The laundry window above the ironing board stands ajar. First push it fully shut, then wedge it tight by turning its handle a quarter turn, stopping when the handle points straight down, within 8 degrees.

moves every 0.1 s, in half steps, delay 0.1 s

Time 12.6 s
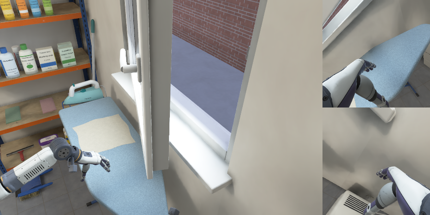C535 R540722348500600500588500548096t515488623i521606624m504606625r487607622l472604602e524644258 L428722430500600500412500452096t515512623i521394624m504394625r487393622l472396602e345688369

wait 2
Li501500500r500511501l500502501
Li502500500m501500500r500542494l502524507
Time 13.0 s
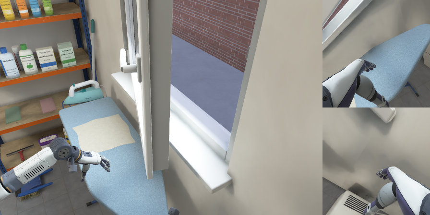C535 R540722348500600500588500548096t515488623i521606624m504606625r487607622l472604602e524644258 L428722430500600500412500452096t515512623i521394624m504394625r487393622l472396602e345688369

Li502500500m502500500r502563467l506554496
Lr503549448l507560468
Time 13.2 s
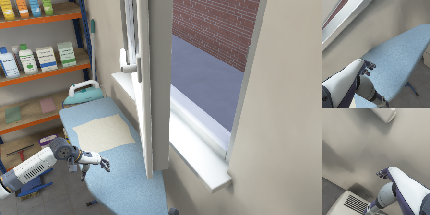C535 R540722348500600500588500548096t515488623i521606624m504606625r487607622l472604602e524644258 L428722430500600500412500452096t515512623i523395624m505394625r487425619l473413608e345688369

Lr502521458l505536455
Ll501510466
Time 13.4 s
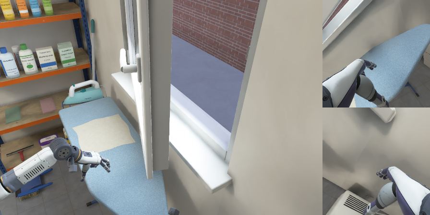C535 R540722348500600500588500548096t515488623i521606624m504606625r487607622l472604602e524644258 L428722430500600500412500452096t515512623i523394624m506394625r490460579l478460585e345688369

Ll500499485
Lt500499500i500501500m500501500r500499495
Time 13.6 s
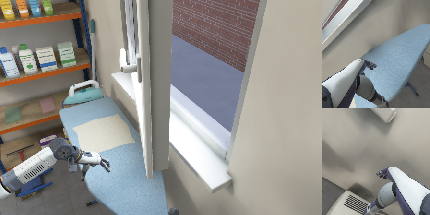C535 R540722348500600500588500548096t515488623i521606624m504606625r487607622l472604602e524644258 L428722430500600500412500452096t515512623i523394624m506394625r490461571l479462566e345688369

L505488504501498503500t500488501i500515501m500512500r500499496l501499497
L510470509502494507500
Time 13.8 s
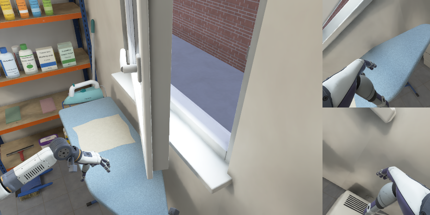C535 R540722348500600500588500548096t515488623i521606624m504606625r487607622l472604602e524644258 L428722430500600500412500452096t515511623i523396625m506395625r490460567l479461561e345688369

L519448514505492512500t500486501i501512500m500512500l500500499
L524430518506492514500t500488500i501511500m500512500
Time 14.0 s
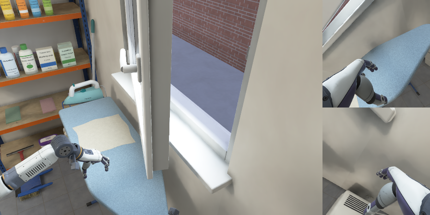C535 R540722348500600500588500548096t515488623i521606624m504606625r487607622l472604602e524644258 L429719431498600501413499450082t515502624i523407625m506404625r490460566l479461560e346687371

L528414517506490513500t500487500i500505500m500512500
L529402514507490511500t500495500i500505500m500505500
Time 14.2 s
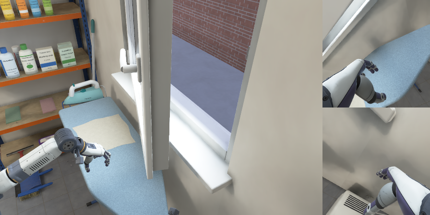C535 R540722348500600500588500548096t515488623i521606624m504606625r487607622l472604602e524644258 L431712433493600503415495448069t515495625i524413625m506410625r490460566l479461560e348685377

L529396509508494507500t500496500i500504500m500505500
L526392504510496503500t500496500m500502500
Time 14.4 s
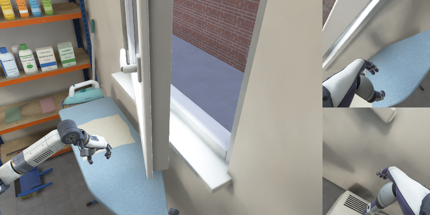C535 R540722348500600500588500548096t515488623i521606624m504606625r487607622l472604602e524644258 L434702435489599505417493444058t515489624i524416625m506416625r490460566l478461560e351682384

L524394497509498499500t501484498i499508499m500508498r500500497l501499498
L523394495508502496500t500495500i500503500m500503500r500500499l501500500
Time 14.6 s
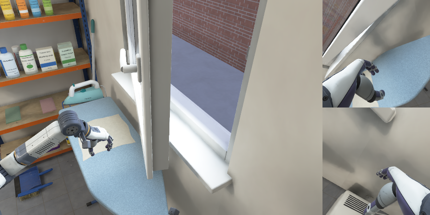C535 R540722348500600500588500548096t515488623i521606624m504606625r487607622l472604602e524644258 L437690435487599509418495443054t515487624i524419625m506418625r490460566l478461560e355677391

L522392490506504494500t500504500i500498500m501499500r500500501l500500501
L521394488507504490500
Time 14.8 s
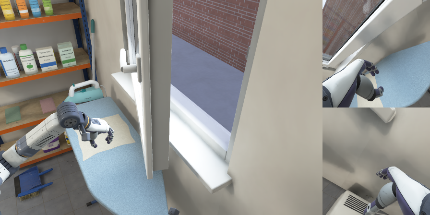C535 R540722348500600500588500548096t515488623i521606624m504606625r487607622l472604602e524644258 L440676435489599513418498443042t515480624i524423625m506422625r490460565l479461559e358673396

L520394483509506486500i500498500
L517392480507510483500
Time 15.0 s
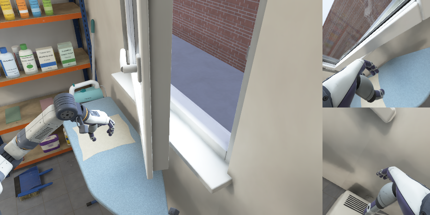C535 R540722348500600500588500548096t515488623i521606624m504606625r487607622l472604602e524644258 L443664433494599516417504444051t515486624i524420625m507420625r490460566l478461560e360668401

L516394478505510483500
L514396475506510481500
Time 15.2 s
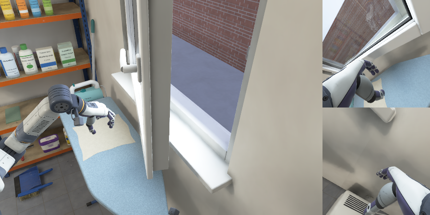C535 R540722348500600500588500548096t515488623i521606624m504606625r487607622l472604602e524644258 L444656432499598518416508447052t515487624i524420625m507419625r490460566l478461560e362664405

L513396473507512477500
L513398473508514475500
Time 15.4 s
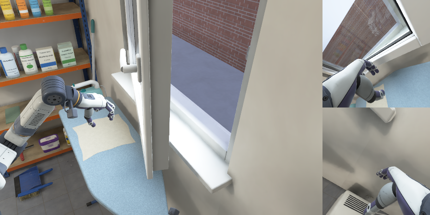C535 R540722348500600500588500548096t515488623i521606624m504606625r487607622l472604602e524644258 L446641428508597521414518451052t515487624i524420625m507419625r490460566l478461560e364659408

L512398470508514475500
L510400468507514473500
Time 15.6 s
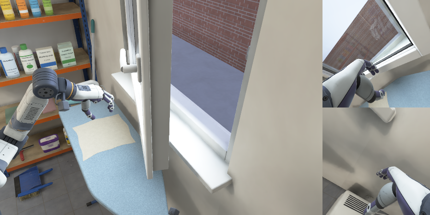C535 R540722348500600500588500548096t515488623i521606624m504606625r487607622l472604602e524644258 L448630425518596523414527457052t515487624i524420625m507419625r490460566l478461560e366655410

L511398466507516471500
L511398466505516470500
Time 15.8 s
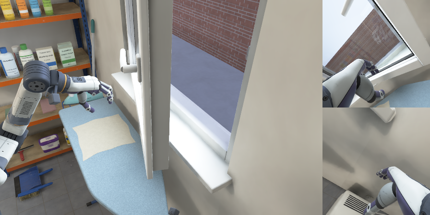C535 R540722348500600500588500548096t515488623i521606624m504606625r487607622l472604602e524644258 L450619422529592524415537462052t515487624i524420625m507419625r490460566l478461560e367650412

L509400465506516468500
L508402463507518466500
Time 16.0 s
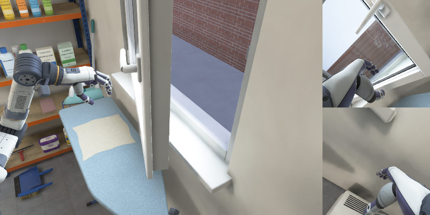C535 R540722348500600500588500548096t515488623i521606624m504606625r487607622l472604602e524644258 L451608418540588524418547468052t515487624i524420625m507419625r490460566l478461560e367646413

L508404461507518466500
L508408463505516466500e510478507
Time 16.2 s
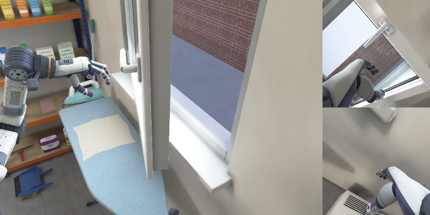C535 R540722348500600500588500548096t515488623i521606624m504606625r487607622l472604602e524644258 L452597414553582523422557475052t515487624i524420625m507419625r490460566l478461560e368642414

L508410463505516466500e518480508
L508414463505516466500e517484507
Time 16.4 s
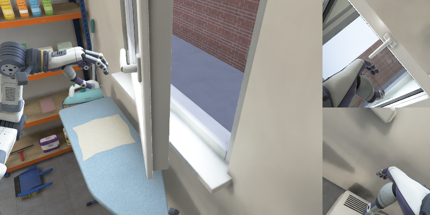C535 R540722348500600500588500548096t515488623i521606624m504606625r487607622l472604602e524644258 L453587410564574522429567480052t515487624i524420625m507419625r490460566l478461560e368639415

L507420464504516468500
L506428468503514470500
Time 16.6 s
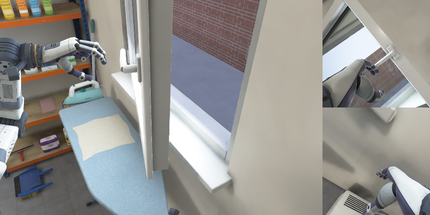C535 R540722348500600500588500548096t515488623i521606624m504606625r487607622l472604602e524644258 L454580406571568520434573484052t515487624i524420625m507419625r490460566l478461560e370637416

L506444475503512476500
L504460480502508482500
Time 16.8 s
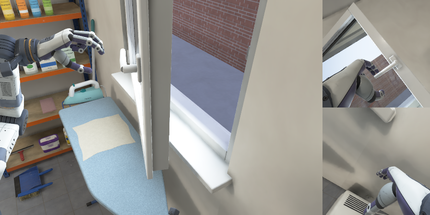C535 R540722348500600500588500548096t515488623i521606624m504606625r487607622l472604602e524644258 L455570402580558516443582489052t515487624i524420625m507419625r490460566l478461560e371635417

L504476489502504488500
L501488496
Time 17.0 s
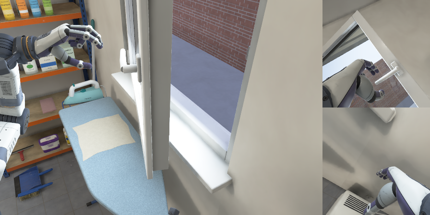C535 R540722348500600500588500548096t515488623i521606624m504606625r487607622l472604602e524644258 L456567400583554515447584491052t515487624i524420625m507419625r490460566l478461560e372634417

L500498500501502498500
hold
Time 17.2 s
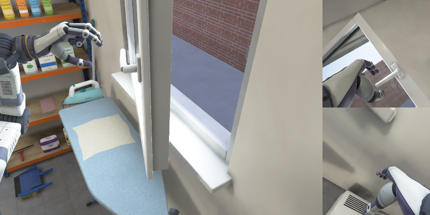C535 R540722348500600500588500548096t515488623i521606624m504606625r487607622l472604602e524644258 L456565400584552514449586492052t515487624i524420625m507419625r490460566l478461560e373634417

hold
L504500501t500498500i500501500m500501500
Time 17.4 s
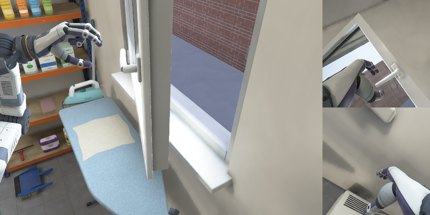C535 R540722348500600500588500548096t515488623i521606624m504606625r487607622l472604602e524644258 L456565400585551514449586492052t515487624i524420625m507419625r490460566l478461560e373634417

L525504506t500494500i500505500m500505500
L549508511
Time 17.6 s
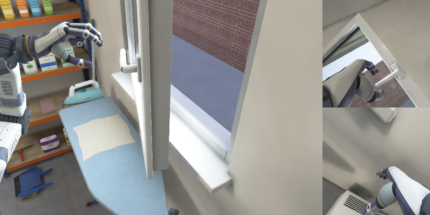C535 R540722348500600500588500548096t515488623i521606624m504606625r487607622l472604602e524644258 L457565400585551514449586492051t515486624i524421625m507420625r490460566l478461560e373634417

L569516514t500495500i500505500m500505500
L577522514t500496500i500505500m500504500
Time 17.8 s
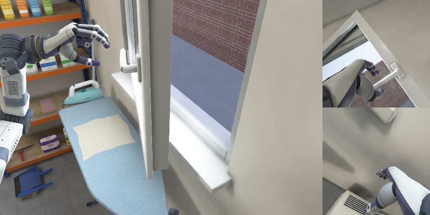C535 R540722348500600500588500548096t515488623i521606624m504606625r487607622l472604602e524644258 L463566401585552514449586492043t515482624i524424625m507424625r490460566l478461560e375634417

L571524514i500505500m500504500
L558522510t500497500i500505500m500504500
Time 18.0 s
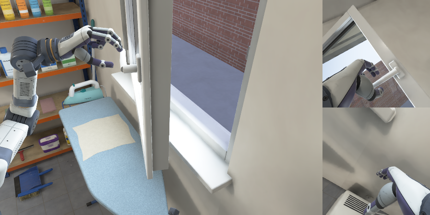C535 R540722348500600500588500548096t515488623i521606624m504606625r487607622l472604602e524644258 L471569403585552514449586492037t515479624i524428625m507426625r490460566l478461560e379635418

L538520506t500497500i500505500m500504500
L524514503t500496500i500505500m500504500
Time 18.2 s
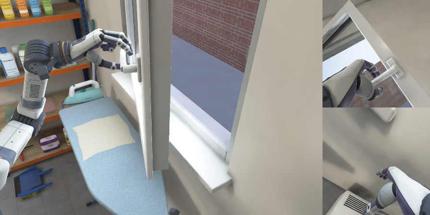C535 R540722348500600500588500548096t515488623i521606624m504606625r487607622l472604602e524644258 L477571404585552514449586492033t515478624i524431625m507429625r490460566l478461560e384636418

L513510504t500496500i500505500m500504500
L508506502t500496500i500505500m500504500
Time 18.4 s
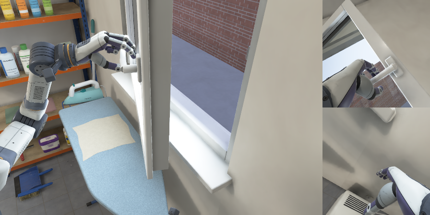C535 R540722348500600500588500548096t515488623i521606624m504606625r487607622l472604602e524644258 L479573404585551514449586492029t515476624i524433625m507431625r490460566l478461560e385638418

L506502502t500496500i500505500m500504500
L506502500t499496500i500505500m500504500
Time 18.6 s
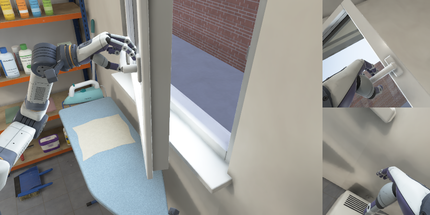C535 R540722348500600500588500548096t515488623i521606624m504606625r487607622l472604602e524644258 L480573404585551514449586492024t516474624i524436625m507433625r490460566l478461560e386638418

L506504500t499496500i500505500m500504500
L506506500t500496500i500505500m500504500
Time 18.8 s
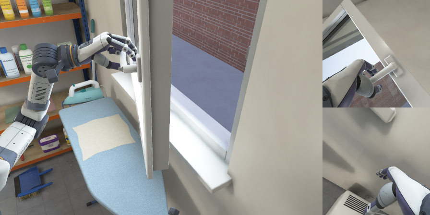C535 R540722348500600500588500548096t515488623i521606624m504606625r487607622l472604602e524644258 L480573405585551514449586492017t515471624i524440625m507437625r490460566l478461560e386638418

Lt500496500i500505500m500504500
L504502501t500496500i500505500m500504500
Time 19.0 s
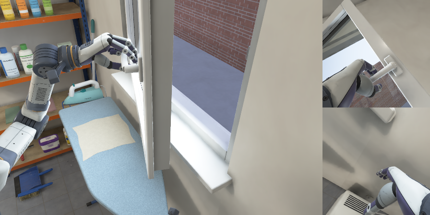C535 R540722348500600500588500548096t515488623i521606624m504606625r487607622l472604602e524644258 L481574404585551514449586492012t515468624i524443626m507439625r490460566l478461560e386638418

Lt500496500i500506500m500505500
Lt500495500i500502500m500505500
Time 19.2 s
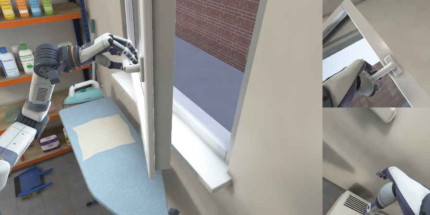C535 R540722348500600500588500548096t515488623i521606624m504606625r487607622l472604602e524644258 L481574405585551514449586492007t515466624i524446626m507442625r490460566l478461560e386639418

Lt500495500i499501499m500505500
L504502501498498499500t500495500m500505500
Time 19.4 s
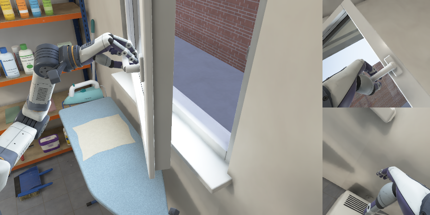C535 R540722348500600500588500548096t515488623i521606624m504606625r487607622l472604602e524644258 L481574404585551514449586492003t515463624i524446626m507445625r490460566l478461560e387638418

L518502504498496499500t500495500
L536500505500494500500t500498499i500502499m499501499
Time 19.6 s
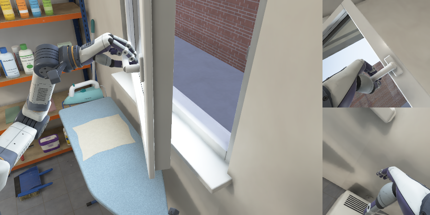C535 R540722348500600500588500548096t515488623i521606624m504606625r487607622l472604602e524644258 L481574405585551514450586491000t515460624i524446625m507448625r490460566l478461560e387639418

L556502507500492500500t501486494i498509497m499506496r500500499l501500498
L572502512500492500500t503472486i496515494m498513493r500500497l501500497
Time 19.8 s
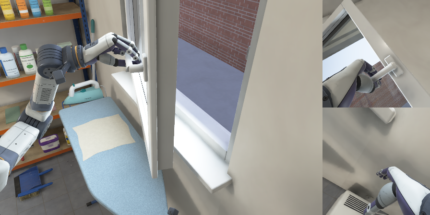C535 R540722348500600500588500548096t515488623i521606624m504606625r487607622l472604602e524644258 L485573405584551517450586490000t515460624i523448625m506449625r490460565l478461560e390638418

L583504516500490500500t505465480i495518492m498516491
L587502517500488500500t506462477i496519490m497516490r500500497l501500497
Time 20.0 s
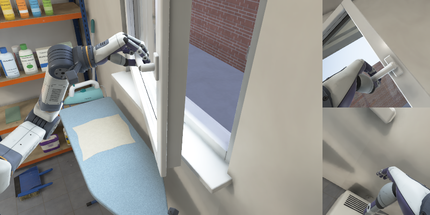C535 R540722348500600500588500548096t515488623i521606624m504606625r487607622l472604602e524644258 L493574407584551519450586488000t515458623i521450625m508452623r490460563l479461558e397638418

L586502519500486500500r500500497
L582500520500486500500t505464478i494519490l501500498
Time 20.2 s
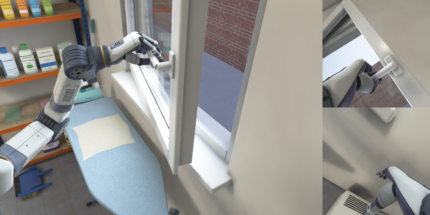C535 R540722348500600500588500548096t515488623i521606624m504606625r487607622l472604602e524644258 L500574408583551522450586486000t516456623i524451625m507453623r490460562l479461556e405638417

L579498521500488500500t505466479r500499497l500500498
L577498522501488498500i494520489l500500498
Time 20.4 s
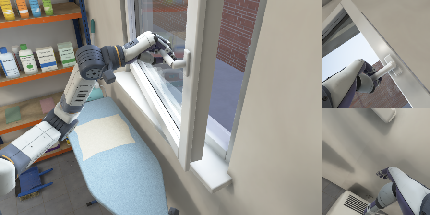C535 R540722348500600500588500548096t515488623i521606624m504606625r487607622l472604602e524644258 L511574411581552527451585483000t516455622i524450625m505458620r490460560l479461555e413637415

L578498525501486498500m499509494r500499497l500500498
L576498524501488498500i494521489l500499498
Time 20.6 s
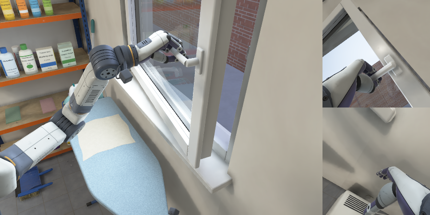C535 R540722348500600500588500548096t515488623i521606624m504606625r487607622l472604602e524644258 L519574414580552531452586481000t516454622i524450625m505458620r490459558l479461553e420636413

L570498524500488500500r500499498
L562496524500490500500t505467480l500499499
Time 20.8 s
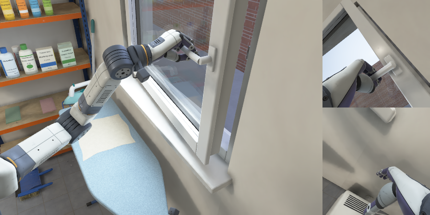C535 R540722348500600500588500548096t515488623i521606624m504606625r487607622l472604602e524644258 L527574417578552535453586479000t516454622i523449625m505458620r490458557l479460552e426635410

L552496521501490498500i494522488r499499499l500499499
L545496518501492498500
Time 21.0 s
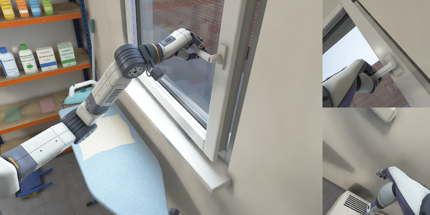C535 R540722348500600500588500548096t515488623i521606624m504606625r487607622l472604602e524644258 L534574420577552537453585477000t516454622i523449625m505458620r490458556l478459551e431634408

L536496513501494498500
L528496511501496498500l500499500
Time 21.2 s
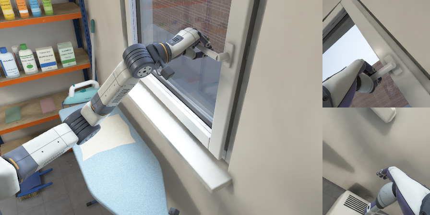C535 R540722348500600500588500548096t515488623i521606624m504606625r487607622l472604602e524644258 L538574422576552539454586476000t516454622i524450625m505458620r490457556l478459551e435633406

L522496509500496500500
L519496506502496501500t506467480
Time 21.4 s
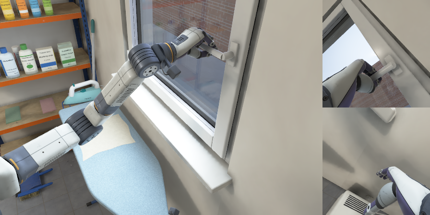C535 R540722348500600500588500548096t515488623i521606624m504606625r487607622l472604602e524644258 L541574424576552541455586475000t516454622i524450625m505458620r489457556l478458551e438632404

L515496505
L513496504501498498500
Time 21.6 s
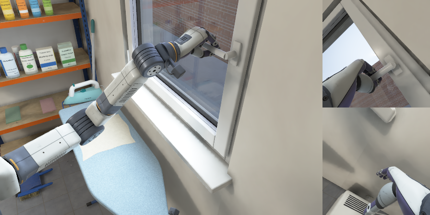C535 R540722348500600500588500548096t515488623i521606624m504606625r487607622l472604602e524644258 L543574425575552542455586475000t516455622i524450625m505458620r489457556l478458551e439631403

L517498507500498500500
L518498508500498500500
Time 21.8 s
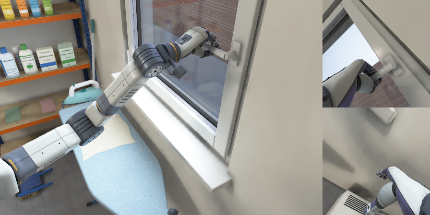C535 R540722348500600500588500548096t515488623i521606624m504606625r487607622l472604602e524644258 L543574425575551543456586475000t516455622i523451625m505458620r489457555l478458551e440631403

Lt505465478i495518490
L515500507497500501500
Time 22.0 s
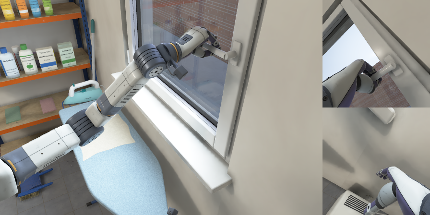C535 R539721348500600500588500548096t515488623i521606624m504606625r487607622l472604602e524644258 L543574425574550544456586475000t516456622i523451624m505458620r489457555l478458551e440631402

Li495518490
hold
L515502505494502500500
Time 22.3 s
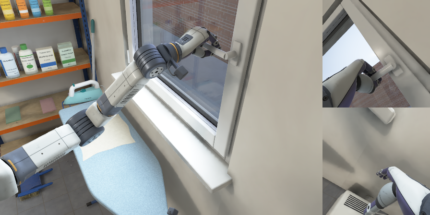C535 R540721348500600500588500548096t515488623i521606624m504606625r487607622l472604602e524644258 L543574425574550544456586475000t516455622i523451625m505458620r489457555l478458551e441631402

L513506504489502496500
L512512502480500491500
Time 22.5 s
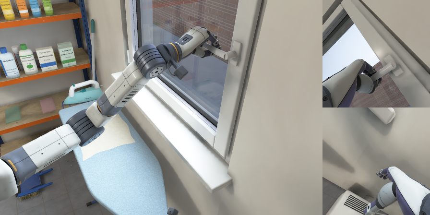C535 R540721348500600500588500548096t515488623i521606624m504606625r487607622l472604602e524644258 L543574425574550544457586475000t516455622i523451625m505458620r489457555l478458551e441631402

L513522500471500486500
L515532500463502484500t505465478i496517491
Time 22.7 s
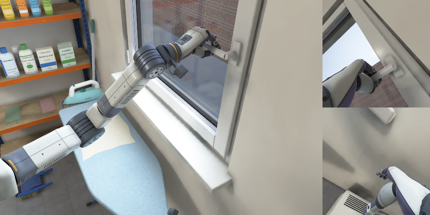C535 R540721348500600500588500548096t515488623i521606624m504606625r487607622l472604602e524644258 L543574424576550541460587470000t515456622i523451624m505459620r489456556l478458551e441632402

L517536499459504483500t505466478m498507494
L518536495460502481500t505465478
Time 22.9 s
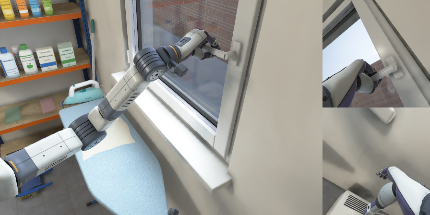C535 R540722348500600500588500548096t515488623i521606624m504606625r487607622l472604602e524644258 L543575424578549538464586464000t515456622i523451624m505459620r489456556l478458551e442635400

L519536493460502481500i496518490
L521536492459502478500m498507494
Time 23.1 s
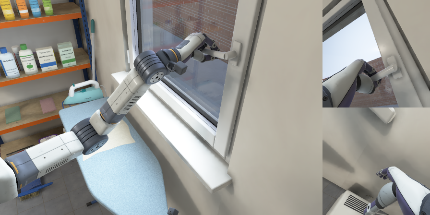C535 R540722348500600500588500548096t515488623i521606624m504606625r487607622l472604602e524644258 L544578423582548530470582451000t516456622i522450625m506459620r489456556l478458551e444639399

L523534488459502478500
L523532486461502479500m499508495
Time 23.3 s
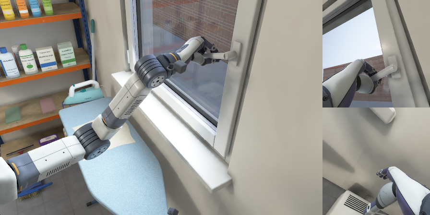C535 R540722348500600500588500548096t515488623i521606624m504606625r487607622l472604602e524644258 L544580422585546524476577441000t516456622i523451624m506459620r489456556l478458551e445642396

L526530485461504479500
L526530483461504479500t505464479
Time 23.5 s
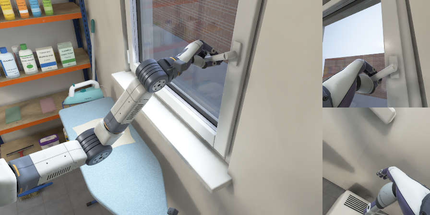C535 R540722348500600500588500548096t515488623i521606624m504606625r487607622l472604602e524644258 L545582421589542519481571432000t516456622i524452624m505459620r489456556l478458551e447645393

L527528481461502479500m499507494
L527524481462502480500
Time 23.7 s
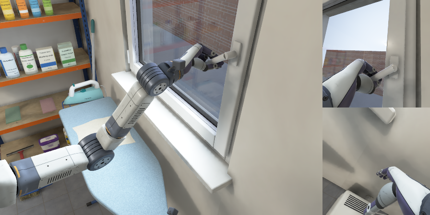C535 R539722348500600500588500548096t515488623i521606624m504606625r487607622l472604602e524644258 L546583420591539515484565426000t515456622i523452624m505459620r489456556l478458551e449648390

L528522479462502480500
L529522476461502479500
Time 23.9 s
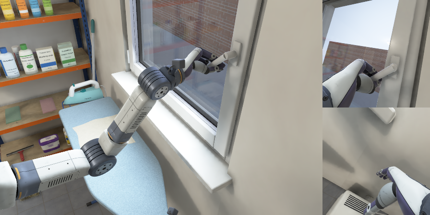C535 R540722348500600500588500548096t515488623i521606624m504606625r487607622l472604602e524644258 L547585418594533509489554417000t515456623i523452624m505459620r489456556l478458551e451651387

L531520476461502477500
L529516474461502477500
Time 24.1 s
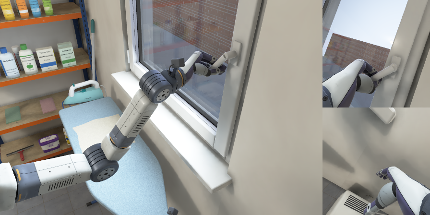C535 R540722348500600500588500548096t515488623i521606624m504606625r487607622l472604602e524644258 L548586416596528506492544411000t516456622i524452624m505459620r489456556l478458551e454653383

L530514472461502479500
L530512472461502477500
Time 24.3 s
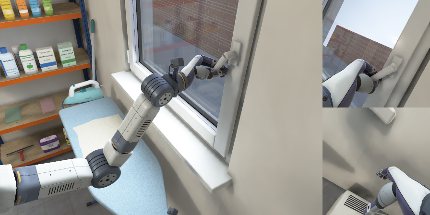C535 R539722348500600500588500548096t515488623i521606624m504606625r487607622l472604602e524644258 L549587414598522503495534406000t516456622i524452624m505459620r489456556l478458551e456655378

L530508472463502478500
L530506472465502478500
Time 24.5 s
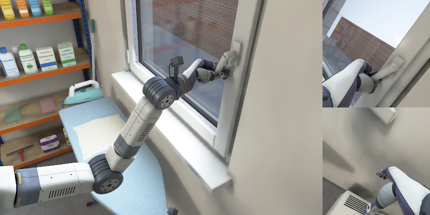C535 R540722349500600500588500548096t515488623i521606624m504606625r487607622l472604602e524644258 L550588412599515500497522402000t516456622i524452624m505459620r489456556l478458551e458656374

L527504473466502481500
L527502475470502482500
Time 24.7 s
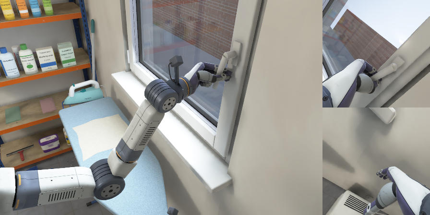C535 R540722349500600500588500548096t515488623i521606624m504606625r487607622l472604602e524644258 L551588410600509499498511401000t516456622i524452624m505459620r489456556l478458551e460657369

L524500478476502484500
L521498481479502487500
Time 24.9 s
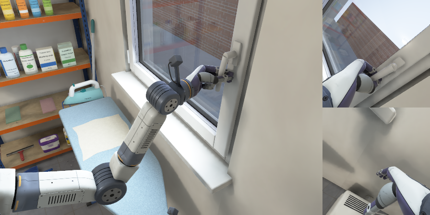C535 R540722349500600500588500548096t515488623i521606624m504606625r487607622l472604602e524644258 L552588408600504498498501400000t516455622i524451624m505459620r489456556l478458551e462657366

L522498484483500488500
L519498485487500489500
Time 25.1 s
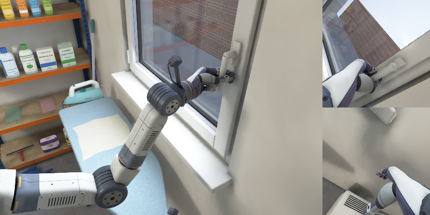C535 R540722349500600500588500548096t515488623i521606624m504606625r487607622l472604602e524644258 L553588407600500497497495400000t516455622i524451624m505459620r489456556l478458551e463657363

L518498485488502492500
L519498485490502493500
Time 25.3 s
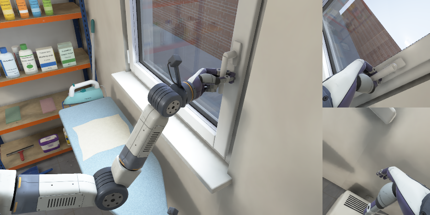C535 R540722349500600500588500548096t515488623i521606624m504606625r487607622l472604602e524644258 L553588407600497498498492400000t516455622i524451624m505459620r489456557l478458551e464657362

hold
hold
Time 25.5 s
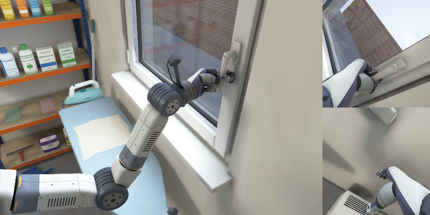C535 R540722349500600500588500548096t515488623i521606624m504606625r487607622l472604602e524644258 L553588407600497498497490401000t515456623i524451624m505459620r489456557l478458551e464657361

L513498492497500497500t503477489i497511495m499505497r500501499e499498504
L506498495501502498500t500496498i499502499m500501499r500500501e493502517
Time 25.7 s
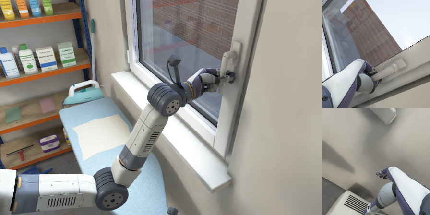C535 R540722349500600500588500548096t515488623i521606624m504606625r487607622l472604602e524644258 L553588407600497498497490401000t516456622i524452624m505459620r489455557l478458551e464657361

L501498498503500499500t500502500i499498500m500498500r500500501e489504522
L496498501503500499500t499504500i499496500m500496500e488504524
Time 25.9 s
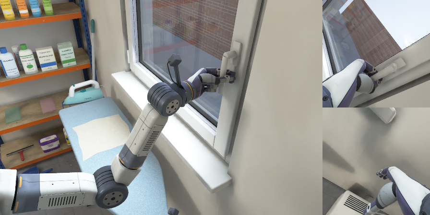C535 R540722348500600500588500548096t515488623i521606624m504606625r487607622l472604602e524644258 L553588407600498497497492400000t517456623i525450625m506458620r489455557l478458551e463657364

L493498502t499509501i500493500m500489502r500501501l500501501e488502524
L493502502t498524502i501483501m502474505r501503503l500500503e490504520
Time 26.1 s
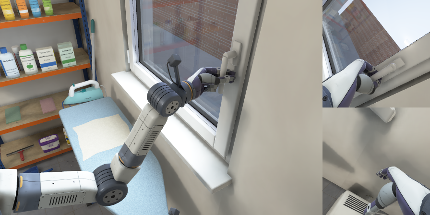C535 R540722348500600500588500548096t515488623i521606624m504606625r487607622l472604602e524644258 L553588406600498497497493400000t517457622i525448625m505457620r489455558l478458551e462657366

L491502501t498531502i500474501m501470505r501504505l500501504e490504518
L489502501500500500500t499522501i499477501m500476503r500501504l501502506e488504517
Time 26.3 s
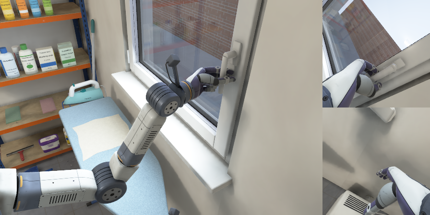C535 R540722348500600500588500548096t515488623i521606624m504606625r487607622l472604602e524644258 L552588407600498497497493400020t515472624i525436625m506439624r490458560l477458553e461657368

L487500502t500511500i498486500m500484501r500500502l501502504e488504519
L480502502t500504500i499492500r500500502l501500502e484506524
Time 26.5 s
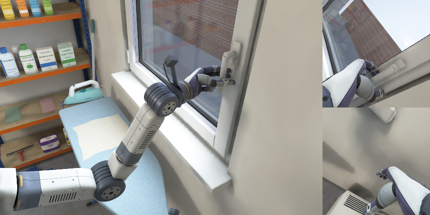C535 R540722348500600500588500548096t515488623i521606624m504606625r487607622l472604602e524644258 L551588407600498497497493400045t515485624i525424626m507426625r490459562l478460556e459658370

L464502501r500500502l501500501e471512539
L444500497m500498500r500500502e457512556
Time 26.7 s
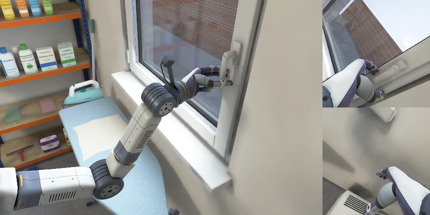C535 R540722348500600500588500548096t515488623i521606624m504606625r487607622l472604602e524644258 L548588407600498497497493400056t515489624i524417626m507418625r490459564l478460558e458659373

L422500488r500501501e443516566
L407502475i500501500r500501501l500501501e446522550
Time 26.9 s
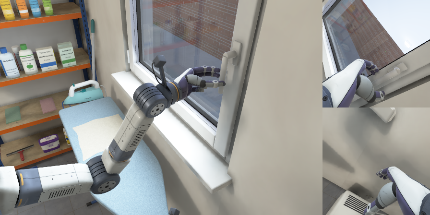C535 R541722348500600500588500548096t515488623i521606624m504606625r487607622l472604602e524644258 L541588406600498498498493400057t515489624i524417626m507417625r490459565l479460558e453660378

L412502468r500501501e462524526
L426500464e478520510
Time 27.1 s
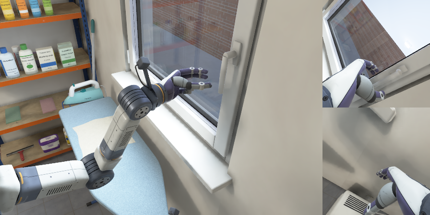C535 R540722348500600500588500548096t515488623i521606624m504606625r487607622l472604602e524644258 L531588404600497498498493400057t515489624i524417626m507417625r490460565l479461559e448662384

L448500471
L466500481
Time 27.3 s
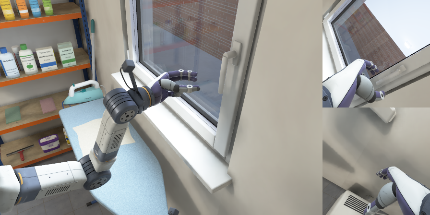C535 R540722348500600500588500548096t515488623i521606624m504606625r487607622l472604602e524644258 L523588400600498497497493400057t515489624i524417626m507417625r490460566l478461559e445665385

L482500492
hold
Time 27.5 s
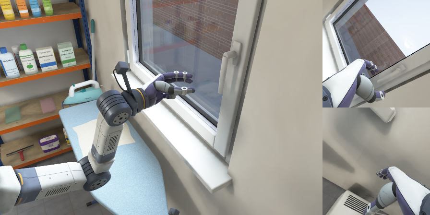C535 R540722348500600500588500548096t515488623i521606624m504606625r487607622l472604602e524644258 L520588398600498497497493400057t515489624i524417626m507417625r490460566l478461559e444666385

hold
hold
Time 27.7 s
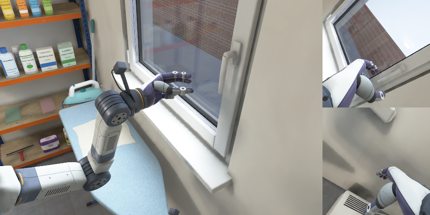C535 R540722348500600500588500548096t515488623i521606624m504606625r487607622l472604602e524644258 L520588398600498497497493400057t515489624i524417626m507417625r490460566l478461559e444666385

hold
hold
hold
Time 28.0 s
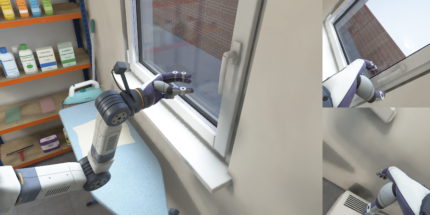C535 R540722348500600500588500548096t515488623i521606624m504606625r487607622l472604602e524644258 L520588398600498497497493400057t515489624i524417626m507417625r490460566l478461559e444666385

hold
hold
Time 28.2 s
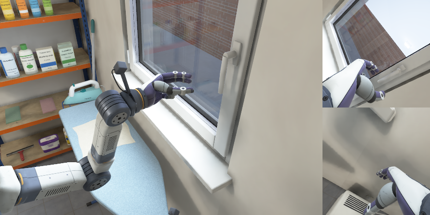C535 R540722348500600500588500548096t515488623i521606624m504606625r487607622l472604602e524644258 L520588398600498497497493400057t515489624i524417626m507417625r490460566l478461559e444666385

hold
hold
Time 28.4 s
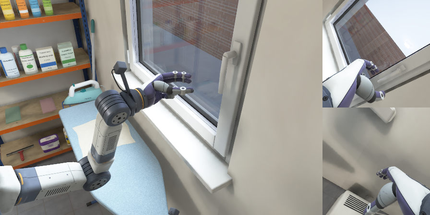C535 R540722348500600500588500548096t515488623i521606624m504606625r487607622l472604602e524644258 L520588398600498497497493400057t515489624i524417626m507417625r490460566l478461559e444666385

hold
hold
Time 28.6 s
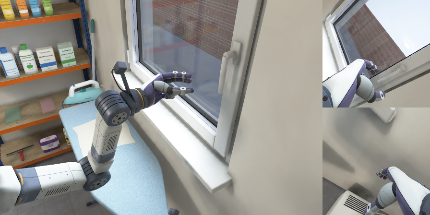C535 R540722348500600500588500548096t515488623i521606624m504606625r487607622l472604602e524644258 L520588398600498497497493400057t515489624i524417626m507417625r490460566l478461559e444666385

done
